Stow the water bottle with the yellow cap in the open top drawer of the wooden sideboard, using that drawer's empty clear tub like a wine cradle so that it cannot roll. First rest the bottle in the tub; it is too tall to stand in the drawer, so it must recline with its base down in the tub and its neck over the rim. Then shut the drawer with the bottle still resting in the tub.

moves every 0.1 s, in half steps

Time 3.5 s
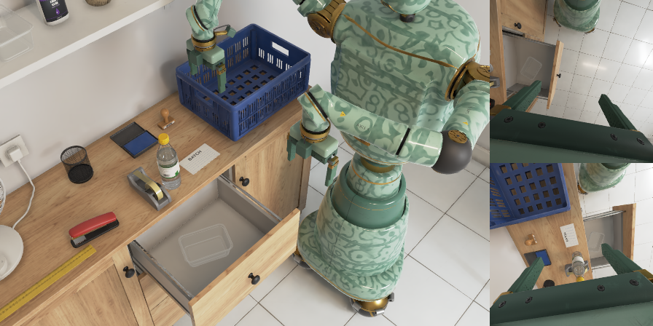C549 R471743543499600500571500430110e502668606 L539743455499600500571500430110e606698428

hold
R500498497499502501500
R497496494497504506500
R494494489494506511500
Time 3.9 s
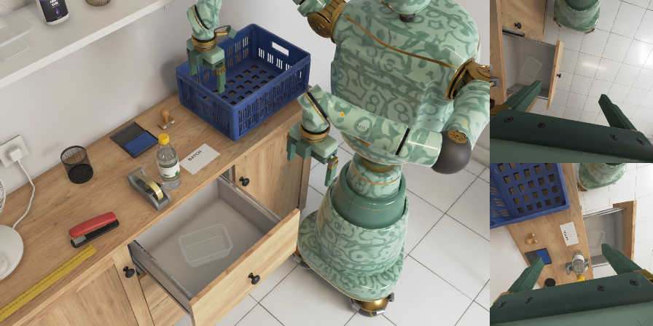C549 R471742542496600498570501428110e503668606 L539743455499600500571500430110e606698428

R492490480491510517500 L501498501
R489488474487514521500
R486486469486516525500
R483484469486518528500
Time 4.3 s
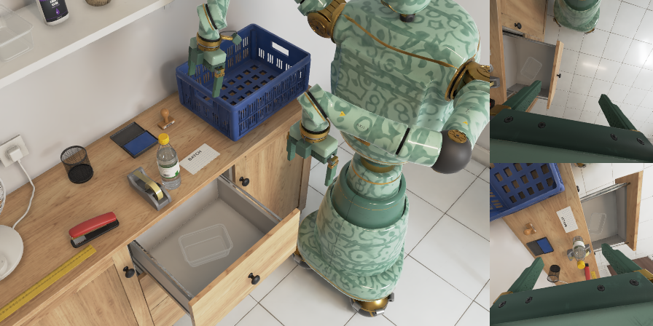C549 R468740537482598492562505422110e505665606 L539743456499600500571500430110e606698428

R483482469484518530497
R485482467483518528500
R485482467484518527500e509484486
R483482469484518527500e501492487
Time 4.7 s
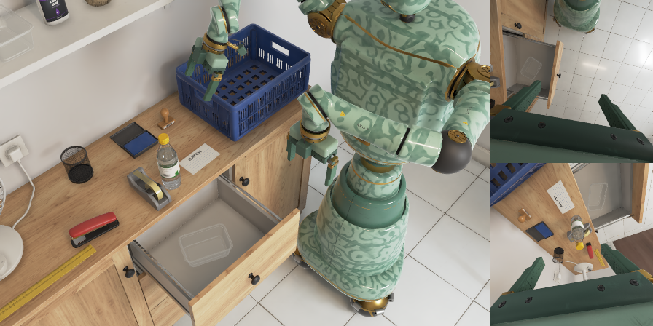C549 R464736530460591485549508413107e507660602 L539743456499600500571500430110e606698428

R485482470483518528500e497496486
R485480470484516530500e493498482
R485480470484516530500e490502479
R485482470483518528500e487504473
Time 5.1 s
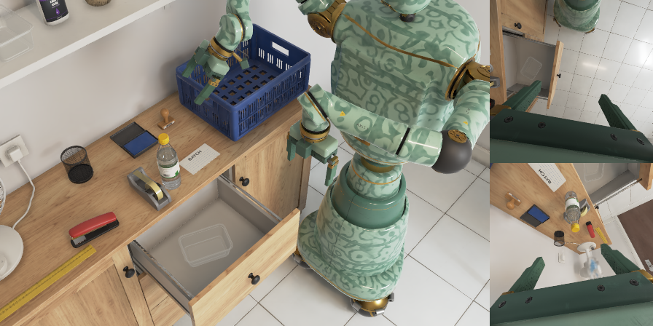C549 R460732523437576482534506406107e506660598 L539743456499600500571500430110e606698428

R485480470483518528497e487504467
R485480473484516527500e486508469
R489482477486514523500e485512473
R492486483490512518500e485512476
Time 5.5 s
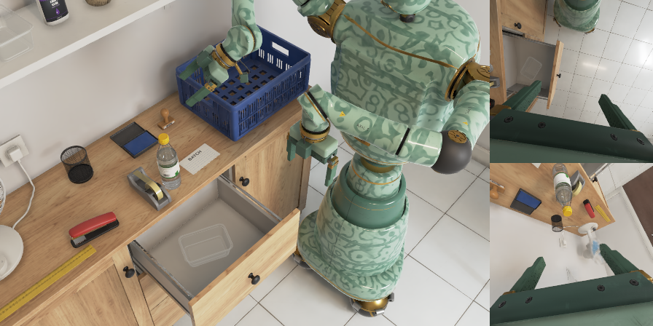C549 R457729518424563483523502403104e503661591 L539743455499600500571500430110e606698428

R494490489493508513500e489510483
R497494494496504507500e494506491
hold
hold
hold
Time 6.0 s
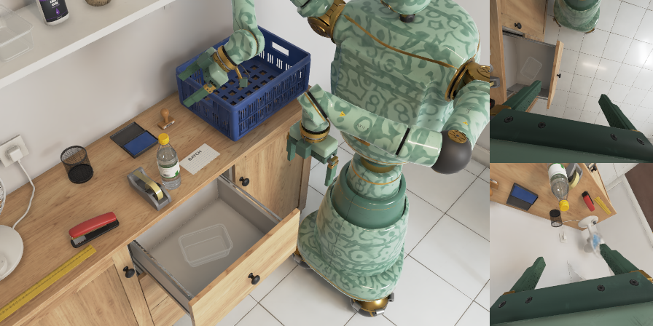C549 R456727516420557484519500402104e502662589 L539743456499600500571500430110e606698428

hold
R503500497500504500500e497500492
R503498494500510500500e496500479
R504498490500518497500e497498463
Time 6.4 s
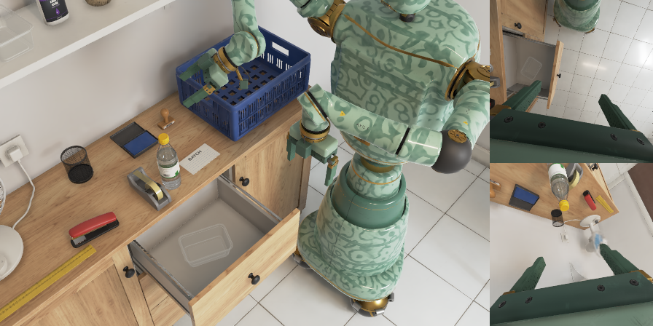C549 R457727515419557487516500401104e501662587 L539743456499600500571500430110e606698428

R507498487501524496500e497498452
R509498483501526496500e499500445
R509496483500526497500e500500449
R509496489500520497500e499504462
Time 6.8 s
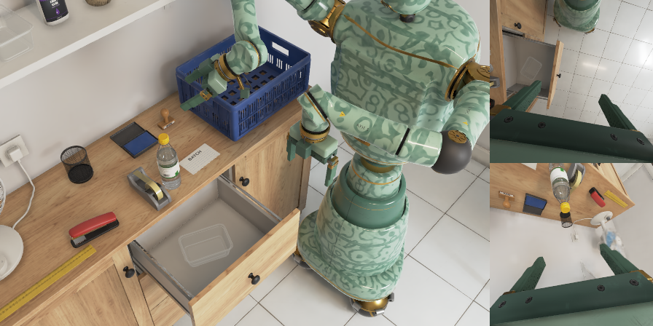C549 R458727512420560504495500400104e501662576 L539743455499600500571500430110e606698428

R507498493501512499500e497506477
R503500497500506500500
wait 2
R501498501
hold
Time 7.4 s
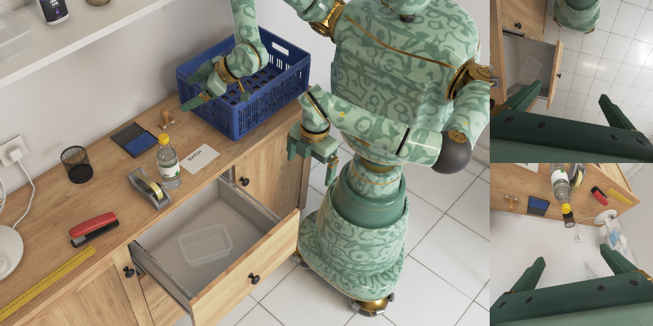C549 R459727511420560507491500400104e501663573 L539743456499600500571500430110e606698428

hold
R501498501
hold
R500498503
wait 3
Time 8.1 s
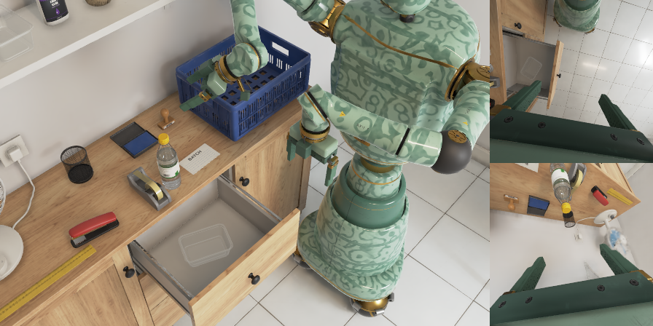C549 R459727511420560507491500400104e501663573 L539743456499600500571500430110e606698428

R503502500 L503502500
R501510499e499508499 L501510499e501496499
R500522500e496520499 L500522500e501496499
R499534499e496530499 L500532500e500506497
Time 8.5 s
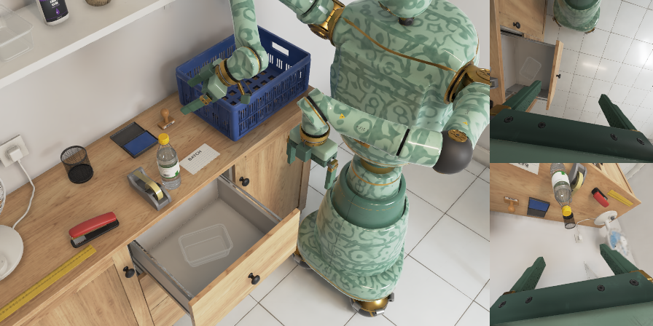C549 R459730511420560507491500400104e500665572 L539746455499600500571500430110e606698428

R499542499e496536496 L500540500e499518493
R500550500501500499500e494538494 L500550500e497528492
R500550500e496536493 L500550500501500499500e496530493
R500548500e496536493 L500548500e496530493
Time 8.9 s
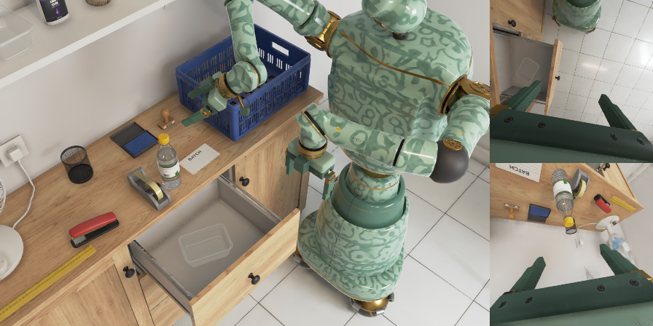C549 R459740511421561507491501400104e499673571 L539756455500600500571500430110e606703427

R500542500e496536496 L500544500e496532490
R501540501e494536497 L500540500e496532490
R501538501e494534497 L501538501e496530490
R500536500e496532496 L501536501e497528492
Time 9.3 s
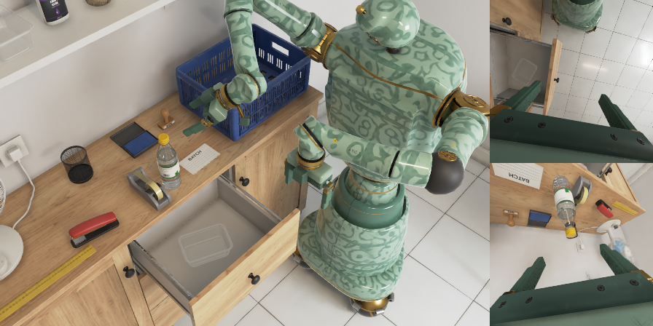C549 R458751511421561507491501400104e498681570 L539767455500600501571500430110e605710425

R500538500e497532494 L500538500e496530490
R501538501e496534496 L500538500e496530490
R501540501e496534496 L501538499e496530490
R501540501e496534496 L501540501e496532490
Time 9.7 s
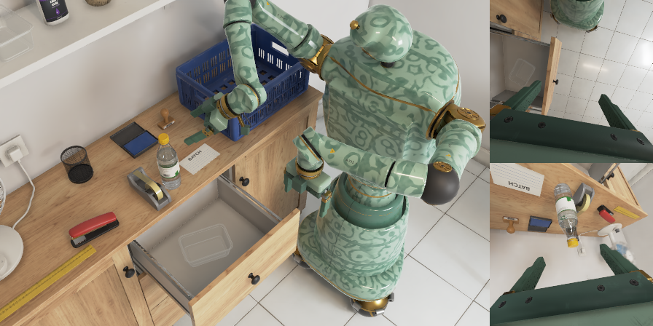C549 R458759511421561507491500400104e497689569 L539775455500600501571500430110e604716422

R500540500e496534496 L501540501e494532489
R500538500e496534496 L501538501e494532489
R501538501e496534496 L501538501e494530489
R501538501e496534496 L501538501e493530490
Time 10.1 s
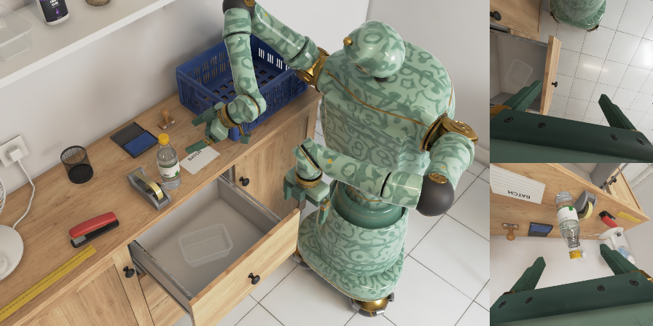C549 R458768511421561507491501400104e496696568 L539784455500600501571500430110e602723420

R501538501e496534496 L501538501e493528490
R501538501e496534496 L501538501e494526491
R501534501e497532497 L501536501e494524491
R503526503e500530503 L501526501e496520493
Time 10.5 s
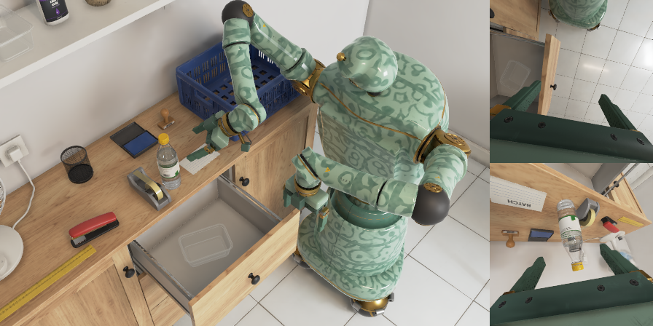C549 R459776511421561507491501400104e495703568 L539792455500600501571500430110e601729418

R503514503499500501500e500522506 L501514501499500501500e499510496
L503504503e500496503
R504498501 L503498503
hold
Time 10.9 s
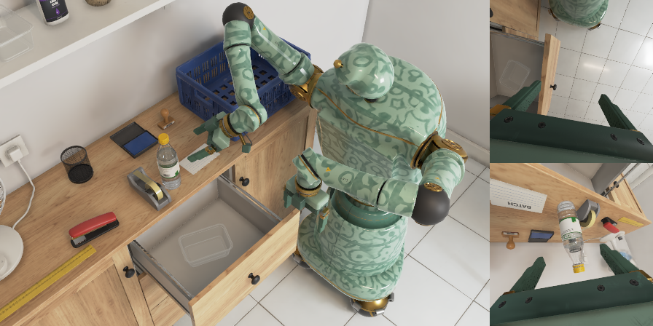C549 R459777511420560507491500400104e495706569 L539793456499600500571500430110e601730418

R500502500
hold
hold
R493506501
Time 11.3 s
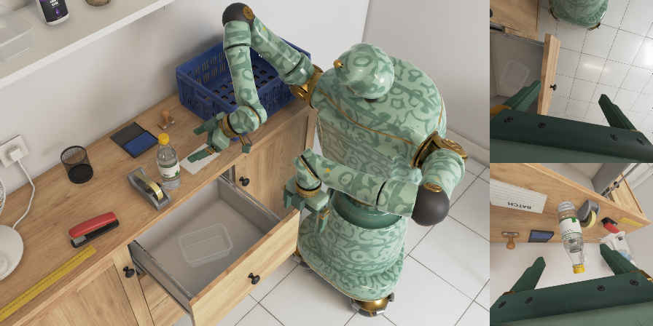C549 R459777511420560507491500400104e495706569 L539793456499600500571500430110e601730418

R482514501500500500497e476524507
R466526503e453550515
R452536505e445566521
R443540505e453562518
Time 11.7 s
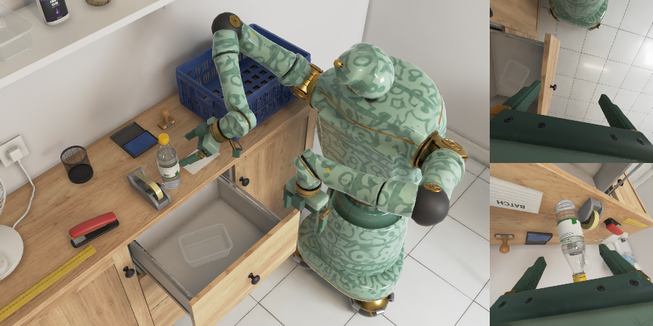C549 R452783512421561507491500400101e487716571 L539793455499600500571500430110e601730418

R443542505499500501495e466552511
R446540505e475542508
R450536504501498501493e479538507
R459530504e484530504
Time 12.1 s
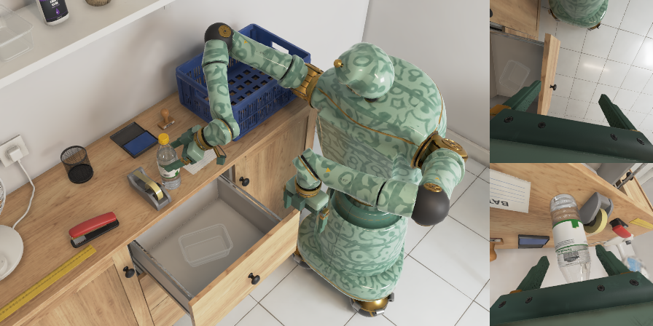C549 R439792513420560507491501400089e481725573 L539793455499600500571500430110e601730418

R469524503500500500497
R480514503
R490508501
hold
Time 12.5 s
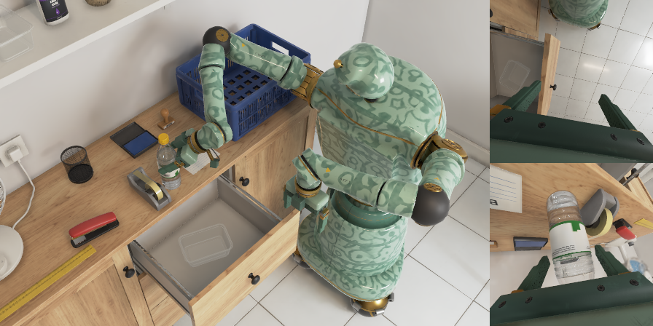C549 R434795513421560507491501400086e479729573 L539793455499600500571500430110e601730418

R500500500
R501500501500498500460
hold
hold
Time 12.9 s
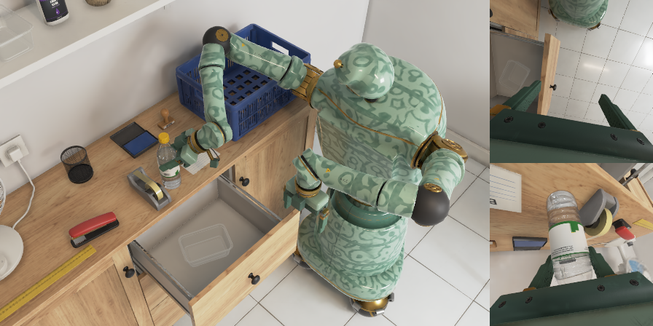C549 R434795513420560507492501400060e479729574 L539793455499600500571500430110e601730418

hold
hold
hold
R503492500500498500500
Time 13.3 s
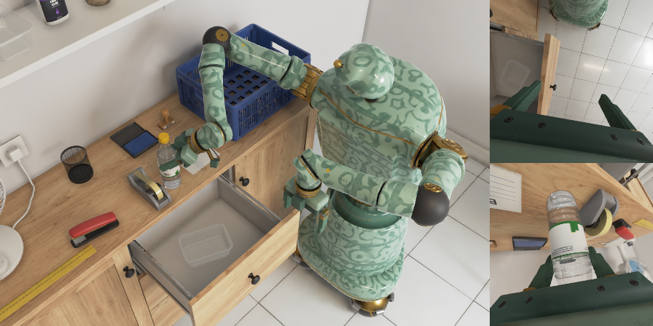C549 R434795513420560507492501400061e479729574 L539793455499600500571500430110e601730418

R506480497504494501500
R510466490508488503500
R518460485511482503500
R527462479516476504500
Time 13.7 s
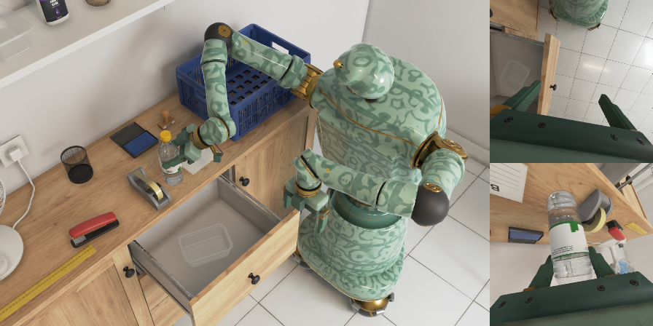C549 R436790511420559503501506400060e481726575 L539793455499600500571500430110e601730418

R533468476518472507500
R535480473520468506500
R537490472520468506500e500498494
R538494470520468506500
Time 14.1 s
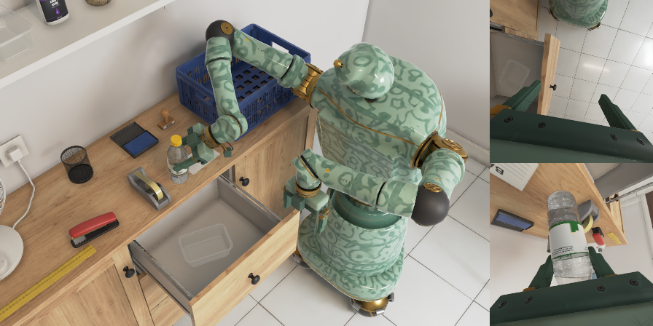C549 R445786505418556492525523406060e482724574 L539793455499600500571500430110e601730418

R538496470520468506500
R538494470521468504500
R540494472523468506500
R540494472521468507500e493512496
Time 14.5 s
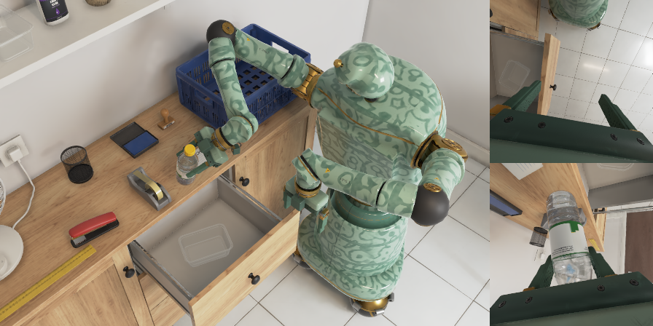C549 R452786499419555482543537418060e483722571 L539793455500600500571500430110e601730418

R540494472520468506500e490520496
R538496473521468504500e496506496
R540494472520468506500
R543496472520468506500
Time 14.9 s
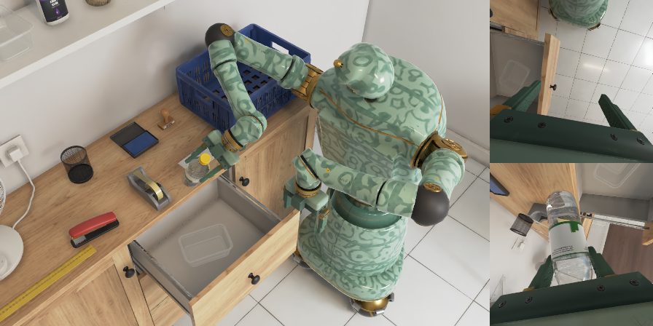C549 R461785491423556470561552440061e482723570 L539793455499600500571500430110e601730418

R541496470523468506500e497502489
R540496472523468506500e490518490
R540496472520468506500e494508491
R541496473520468506500
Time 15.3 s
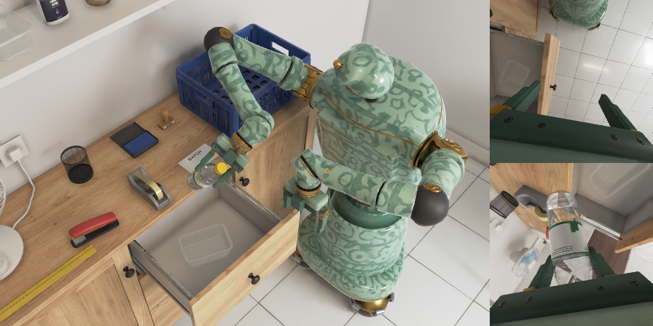C549 R470785485429559462570562466061e481725567 L539793455500600500571500430110e601730418

R541496473520468506500
R541496473521466504500e501500487
R538500476521468504500e490518490
R530506482520468506500e490520493
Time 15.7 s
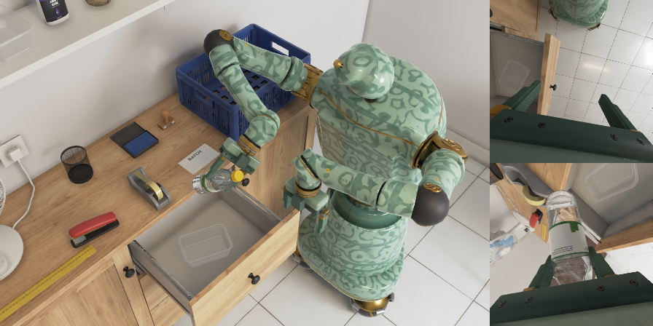C549 R477785480436563456573568491061e481725564 L539793455499600500571500430110e601730418

R523516486521468507500e490518496
R514526494521468507500e490520501
R507534501520468506500
R501540507521468504500
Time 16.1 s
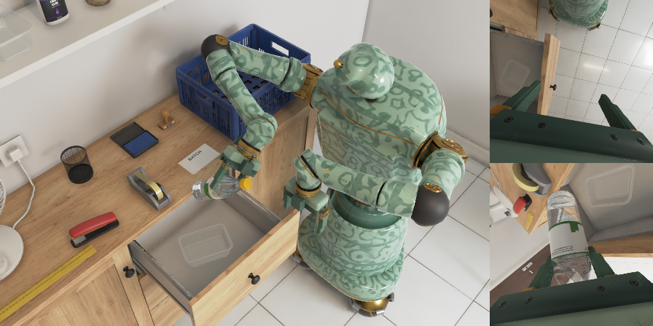C549 R481793478446569451568570523061e478730564 L539793455499600500571500430110e601730418

R500544508523468506500
R499544507521468507500
R497544508521468507500
R499544510523468506500e491526508
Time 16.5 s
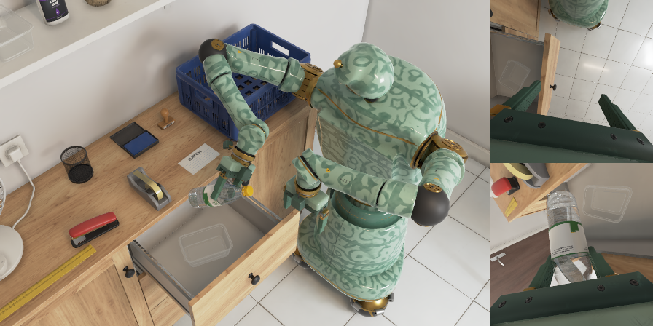C549 R480803479455575451556566550061e476735567 L539793455499600500571500430110e601730418

R499544510521470504500
R499542510520470506500
R499542510521468507500
R499542510521468507500
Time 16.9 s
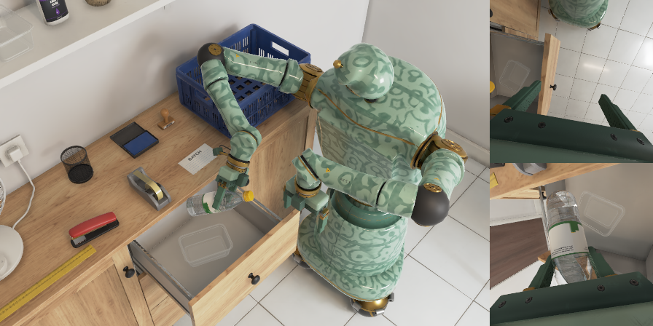C549 R479814481465581453539558571061e474740568 L539793455499600500571500430110e601730418

R499544510521468507500
R497544511521468507500e497512492
R497542511523468506500e497512489
R499542510523468506500e497512483
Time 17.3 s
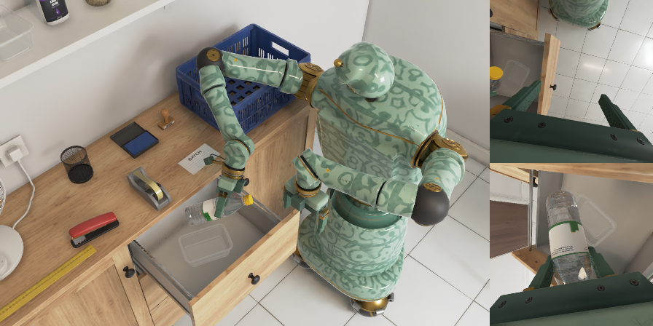C549 R478824483472587460518546587061e474742566 L539793455499600500571500430110e601730418

R499544510521468507500
R497544511520468506500
R497540511520468506500
R496542513521470507500
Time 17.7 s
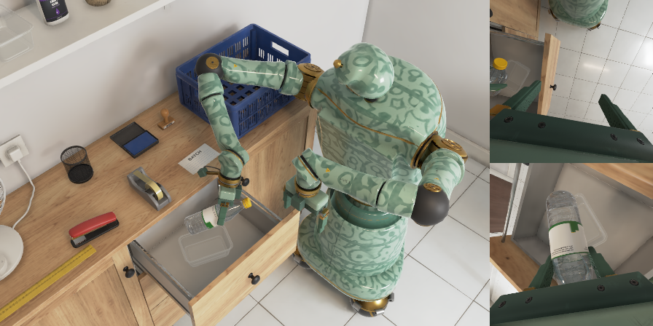C549 R477835485478592468494532595061e473745562 L539793455499600500571500430110e601730418

R494540511520470509500
R496538510518472507500
R497530508516476504500e500516477
R499520507511482503500
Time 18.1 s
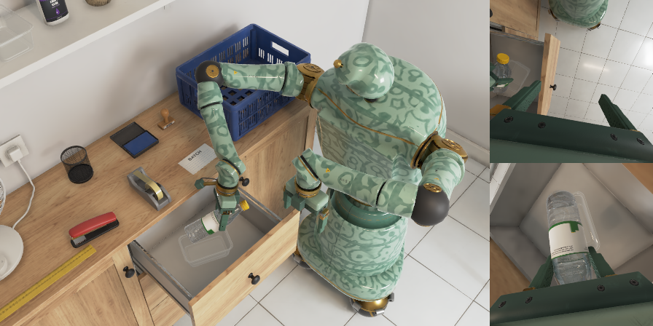C549 R476843487481595476474518595061e473747556 L539793455499600500571500430110e601730418

R500510506506490503500
R500504503503496503500
hold
hold
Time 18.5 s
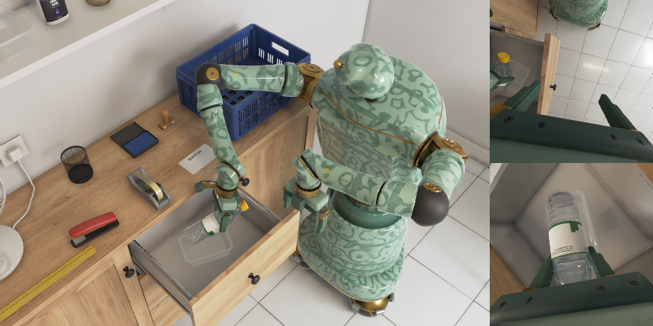C549 R476845487481596478471516594061e473748555 L539793455499600500571500430110e601730418

R501494501
R501496501
R499504499
R496514499
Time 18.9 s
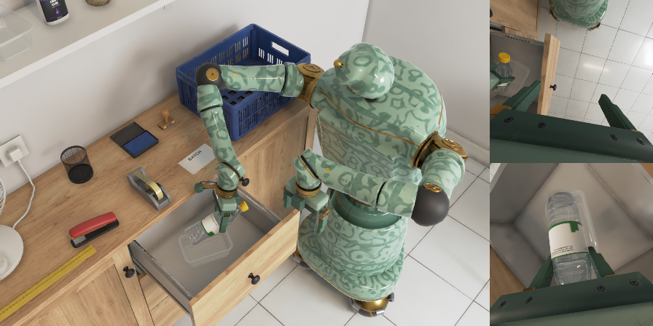C549 R476845487481596478471516594061e473748555 L539793455499600500571500430110e601730418

R493528496
R492540494
R490548496499498501500
R492550497
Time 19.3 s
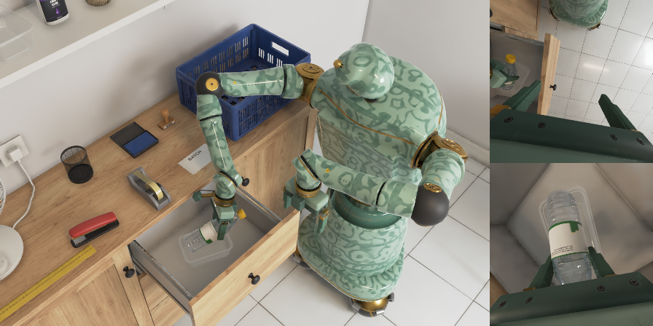C549 R474856486481596478470516594061e473754551 L539793455499600500571500430110e601730418

R493542499e500536486
R496532499e500530492
R499520499e500520494
R500514500e500514497
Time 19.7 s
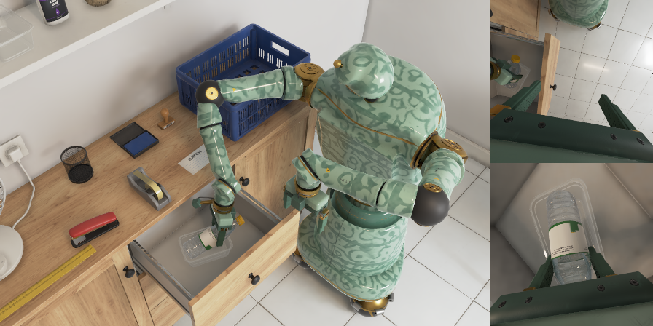C549 R473863485481596477470516594061e473760549 L539794455499600500571500430110e601730418

R499508501
R499502501
hold
R501500501
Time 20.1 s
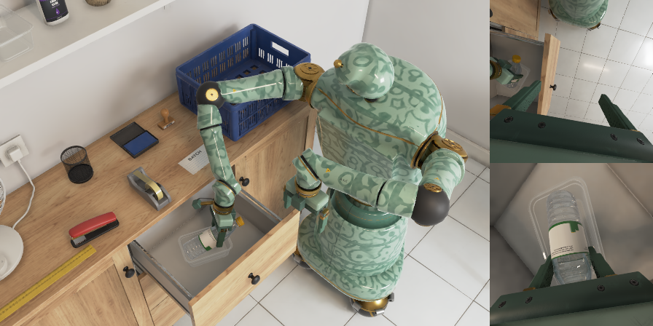C549 R473864485480595477469516594061e473762549 L539793455499600500571500430110e601730418

hold
hold
R501496501500500500500
hold
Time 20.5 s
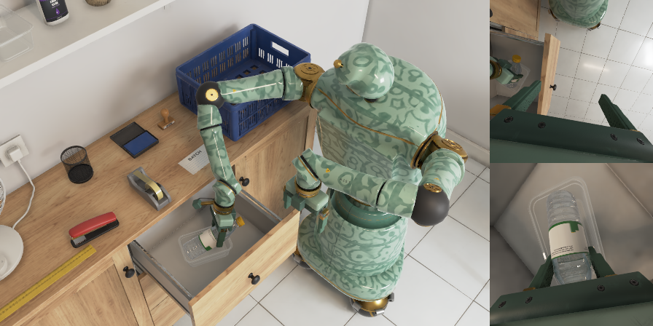C549 R473864485480595477469516594060e473762549 L539794455500600500571500430110e601730418

hold
hold
R500498500500500500514
hold
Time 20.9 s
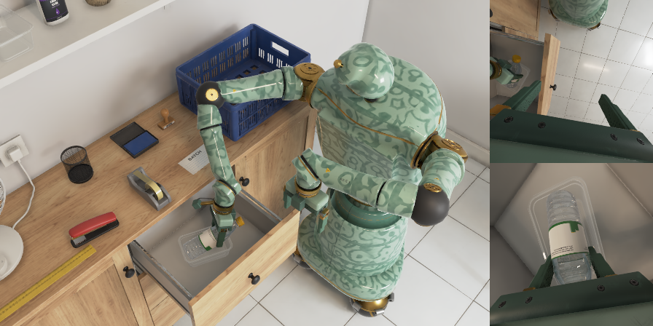C549 R472864485480595477469516594073e473762549 L539793455499600500571500430110e601730418

hold
hold
R501496501
R504488504501500499500
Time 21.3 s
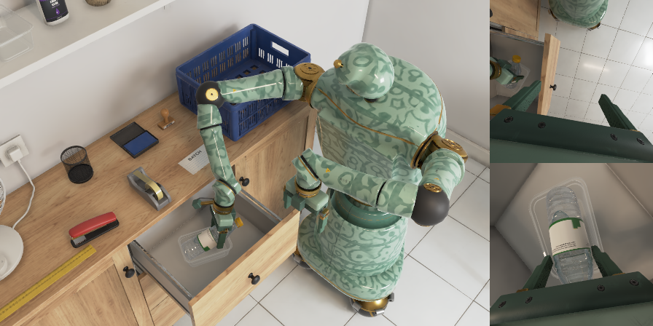C549 R473864485480595477469516594074e473761549 L539793455499600500571500430110e601730418

R506476506
R508456509
R513434510
R514416506e501446527
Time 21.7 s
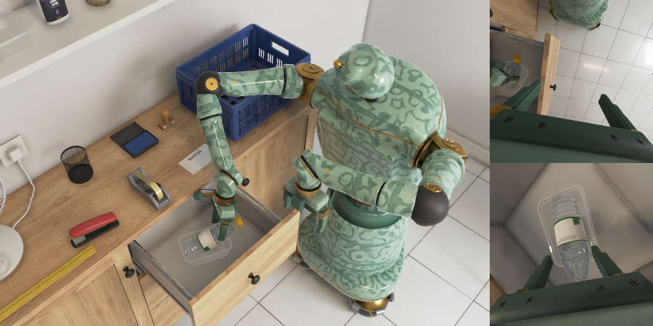C549 R475853487481595477470516594074e473754552 L539793455499600500571500430110e601730418

R514404503e506442525
R516396496e511434520
R514394492e515432516
R511402489e511452517
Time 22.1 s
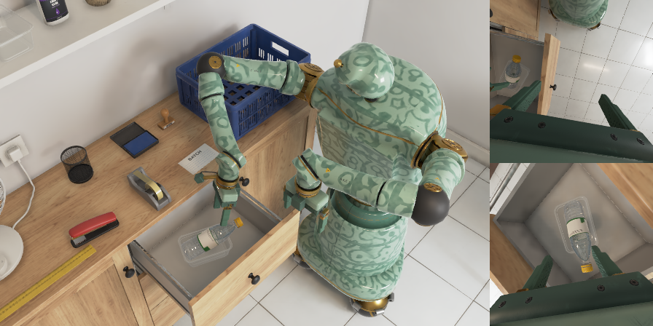C549 R477830486481595477470516594074e475741558 L539793455499600500571500430110e601730418

R509422492e506476523
R506444494e504484516
R504464496e504486507
R503482497
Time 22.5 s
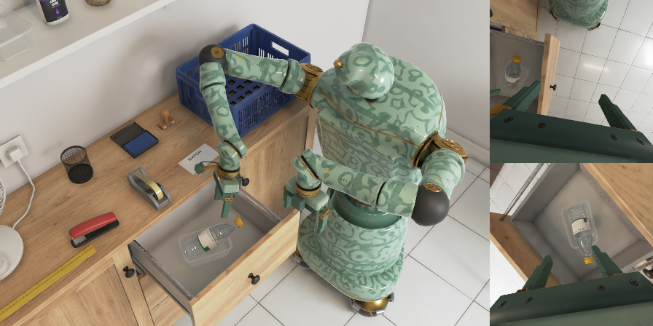C549 R479820485481596477470516594074e476736561 L539793455499600500571500430110e601730418

hold
hold
hold
R500490506500500500503 L500504500503498503495
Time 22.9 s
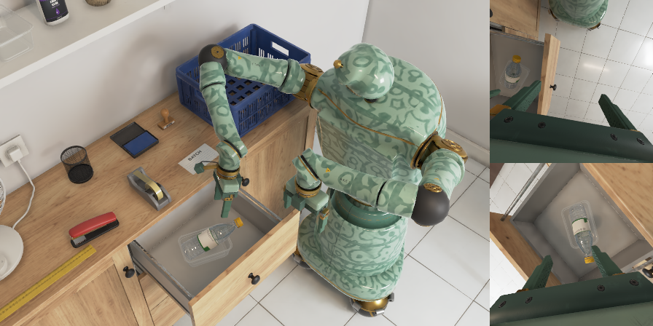C549 R479820484481596477470516594074e476736561 L539793455499600500571500430110e601730418

R496478513500500500508 L496512499506498509483
R491460523 L492522497510496516500
R489442531500500500509 L489530497514494520483
R486428540 L486538494518492524500
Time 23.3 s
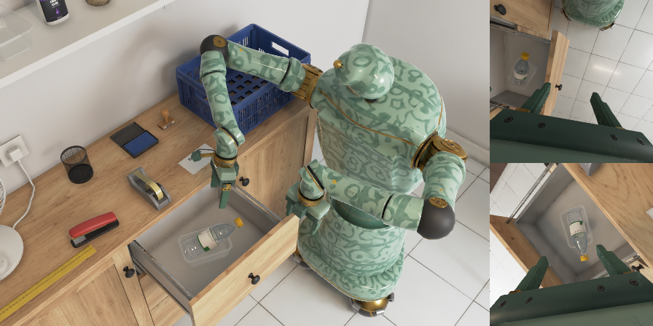C549 R476810490481596477470516594091e477733568 L537799455487599509573515433076e605736413

R483422545501500501506 L484544493521492530483
R483426542e512490558 L482546493522492531500
R484436535 L482544493521492530483
R489454525 L483544491521490530500
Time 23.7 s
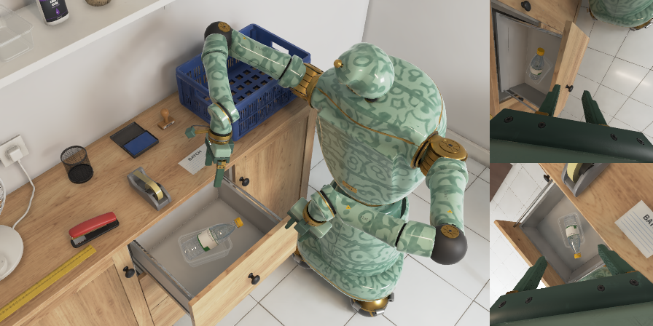C549 R473795498481595477470516594097e480730581 L533809453465591523570541442042e614751406

R494470517 L483544491522490531483
R497484508 L483544491522490531500
R500494503500500500503 L483542491522490531485
L482544493521492533500
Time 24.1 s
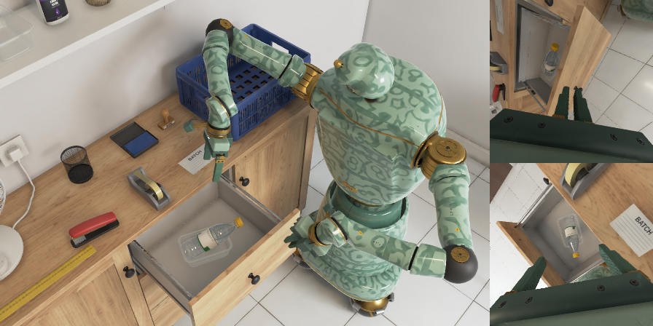C549 R472792500481596477470516594101e481729584 L529818451447578532564562454010e624768403

L482546496521492533490
L480554500522490531500
L477560506522490531500
L476564515520492528500
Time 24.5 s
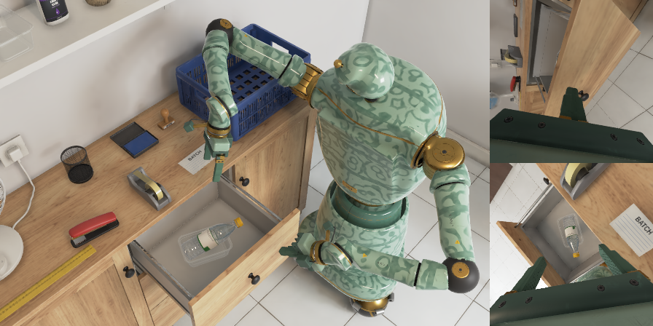C549 R473792500481596477470516594100e481729584 L524831451427555540547583472000e631785405

L474562523515492524500
L473548527513494518500
L473532527510496513500
L470516527
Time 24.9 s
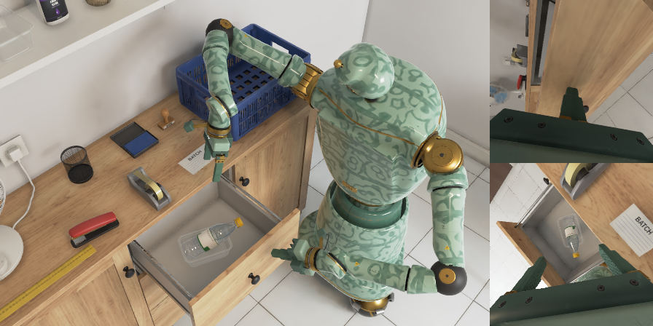C549 R472792500481596478470516594100e481729584 L518840457420543542538590481000e629797410

L469504531
L466500537
L457500542
L443500556
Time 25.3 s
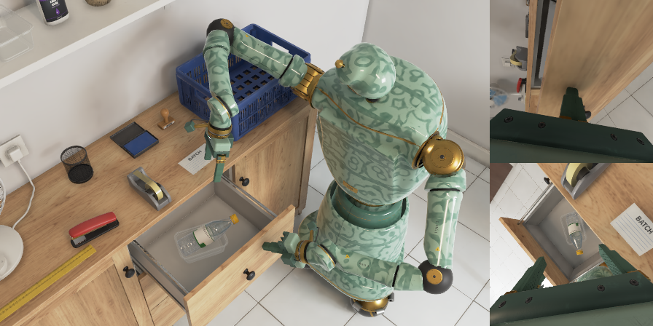C549 R473792500481596478470516594100e481729584 L511840464420543541538590481000e623805415

L436500566
L435500568
R499500499 L438500565
L438500565
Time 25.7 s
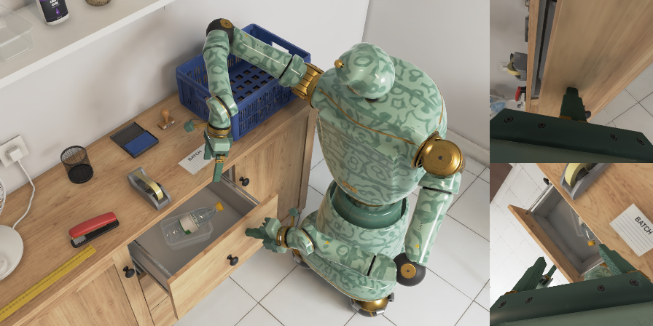C549 R473792500481596478470516594100e481729584 L499840476420543541538590481000e610812425

L436500566e433516552
L436500566e432510553
L436500566e435504556
L438500565e436500558
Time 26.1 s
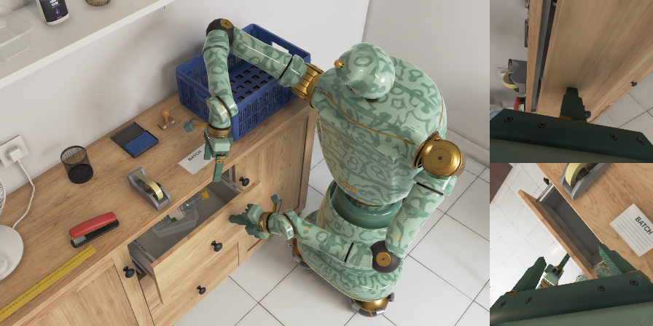C549 R473792500481596478470516594100e481729584 L486840489420543541538590481000e596815437

L439500563499500501500e438494559
L442500561
L446500556
L453500549
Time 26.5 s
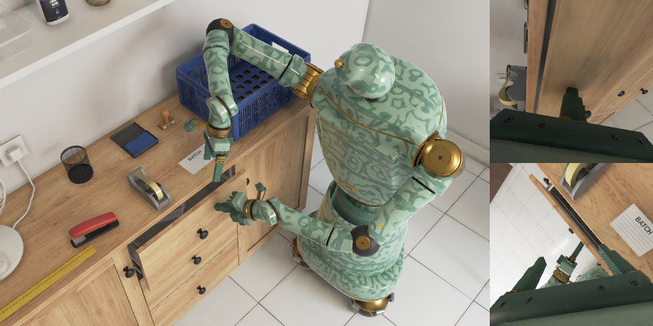C549 R473792500481596478470516594100e481729584 L474840501419542541538591481000e584814449

L459500544
L466500537
L472500531
L479500524
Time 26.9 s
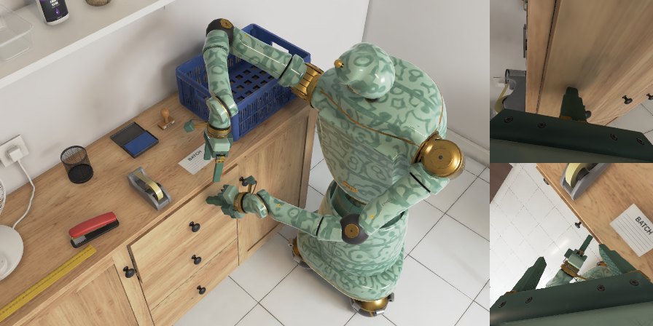C549 R473792500481596478470516594100e481729584 L466840509419542541538591481000e577811458

L486500517
L491500511
hold
hold
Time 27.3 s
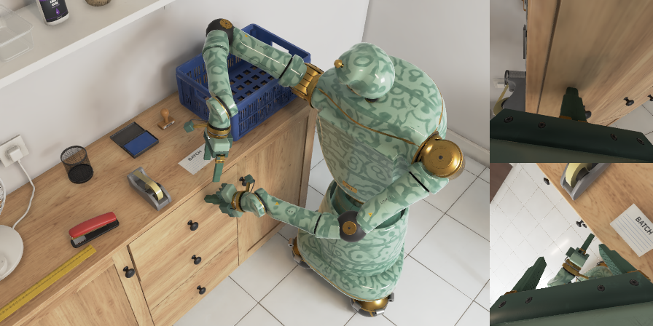C549 R473792500481596478470516594100e481729584 L465840510419542541538591481000e576810459

hold
L493500510
L490500513
L489500514
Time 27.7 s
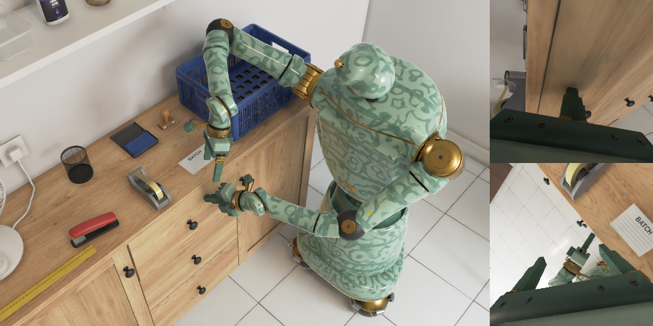C549 R473792500481596478470516594100e481729584 L464840511419542541538591481000e575809460

L489500514
L489500514
L489500514
L490500513
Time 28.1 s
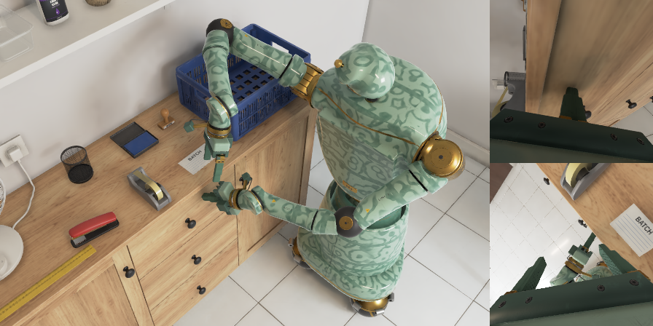C549 R473792500481596478470516594100e481729584 L463840512419542541538591481000e574808462

L499500501
L501500501
hold
L500500503
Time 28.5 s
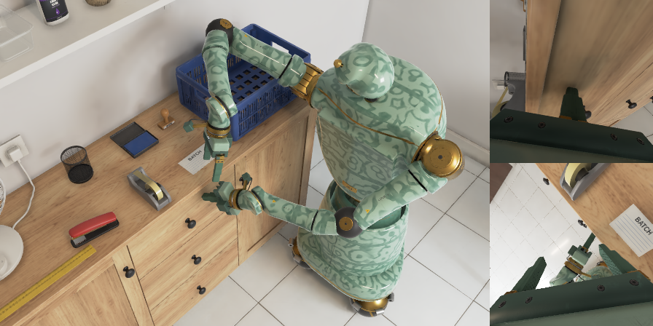C549 R472792500481596478470516594100e481729584 L463840512419542541538591481000e574808462

hold
hold
L504498499500502500510
L510496493500502500516
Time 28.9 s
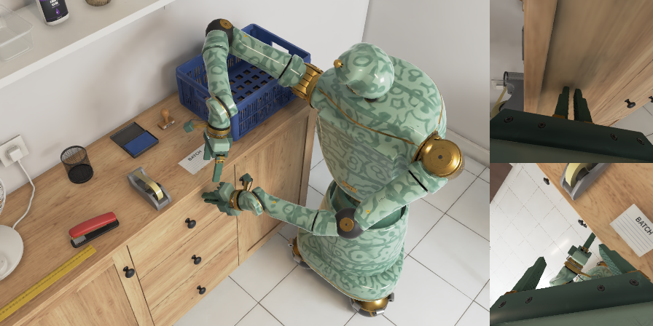C549 R472792500481596477470516594100e481729584 L463841512419543541538590481010e574809461

L517484486
L527482476500500500528
L534474466
L538468462500500500526
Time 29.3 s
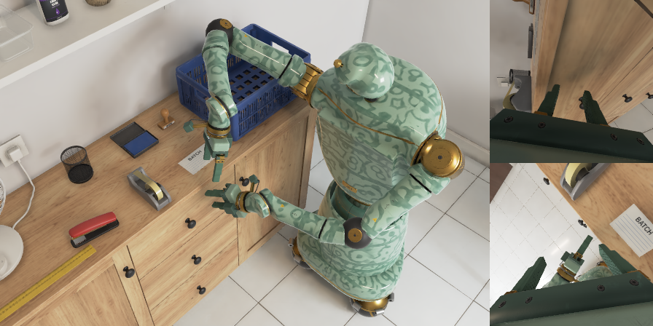C549 R472792500481596477470516594100e481729584 L470836506419542541537591481059e579811454

L537466463
L531468469500500500509
L523476477
L514484486
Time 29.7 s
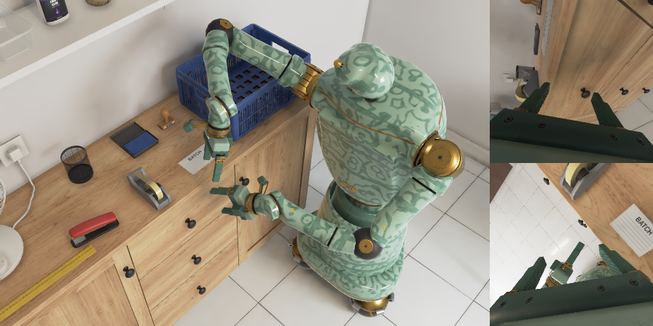C549 R472792500481596477470516594100e481729584 L476830499419542541538591481080e585813446

L507490493
hold
hold
hold
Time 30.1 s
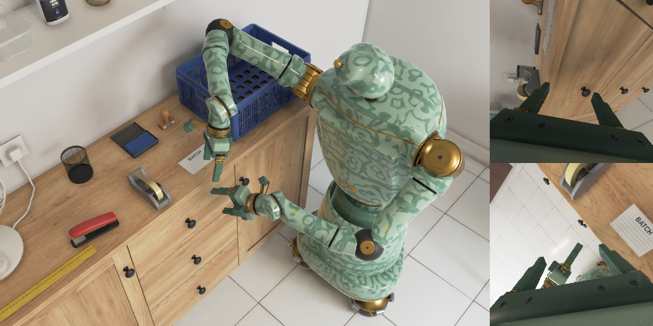C549 R472792500481596477470516594100e481729584 L476829499419542541538591481080e586812445

hold
hold
L501498501
hold
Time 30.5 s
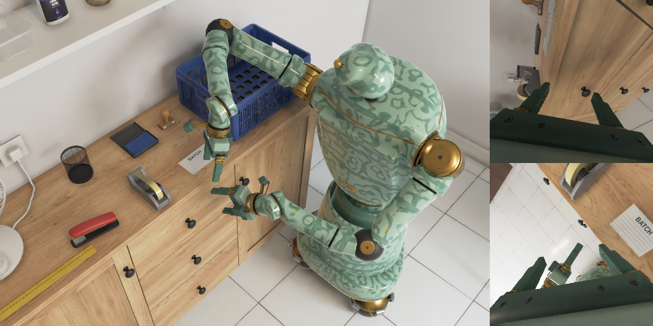C549 R472792500481596477470516594100e481729584 L476829499419542541538591481080e586812445

hold
hold
hold
hold
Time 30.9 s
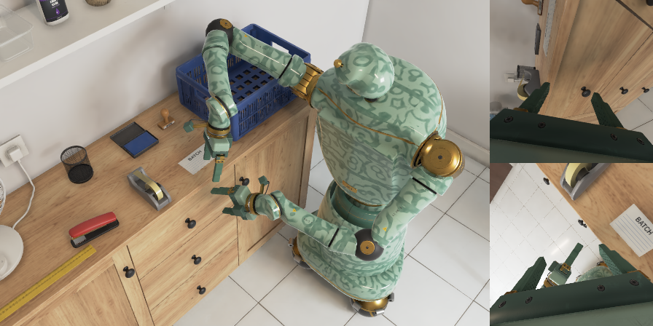C549 R472792500481596478470516594100e481729584 L476829499419542541538591481080e586812445

done
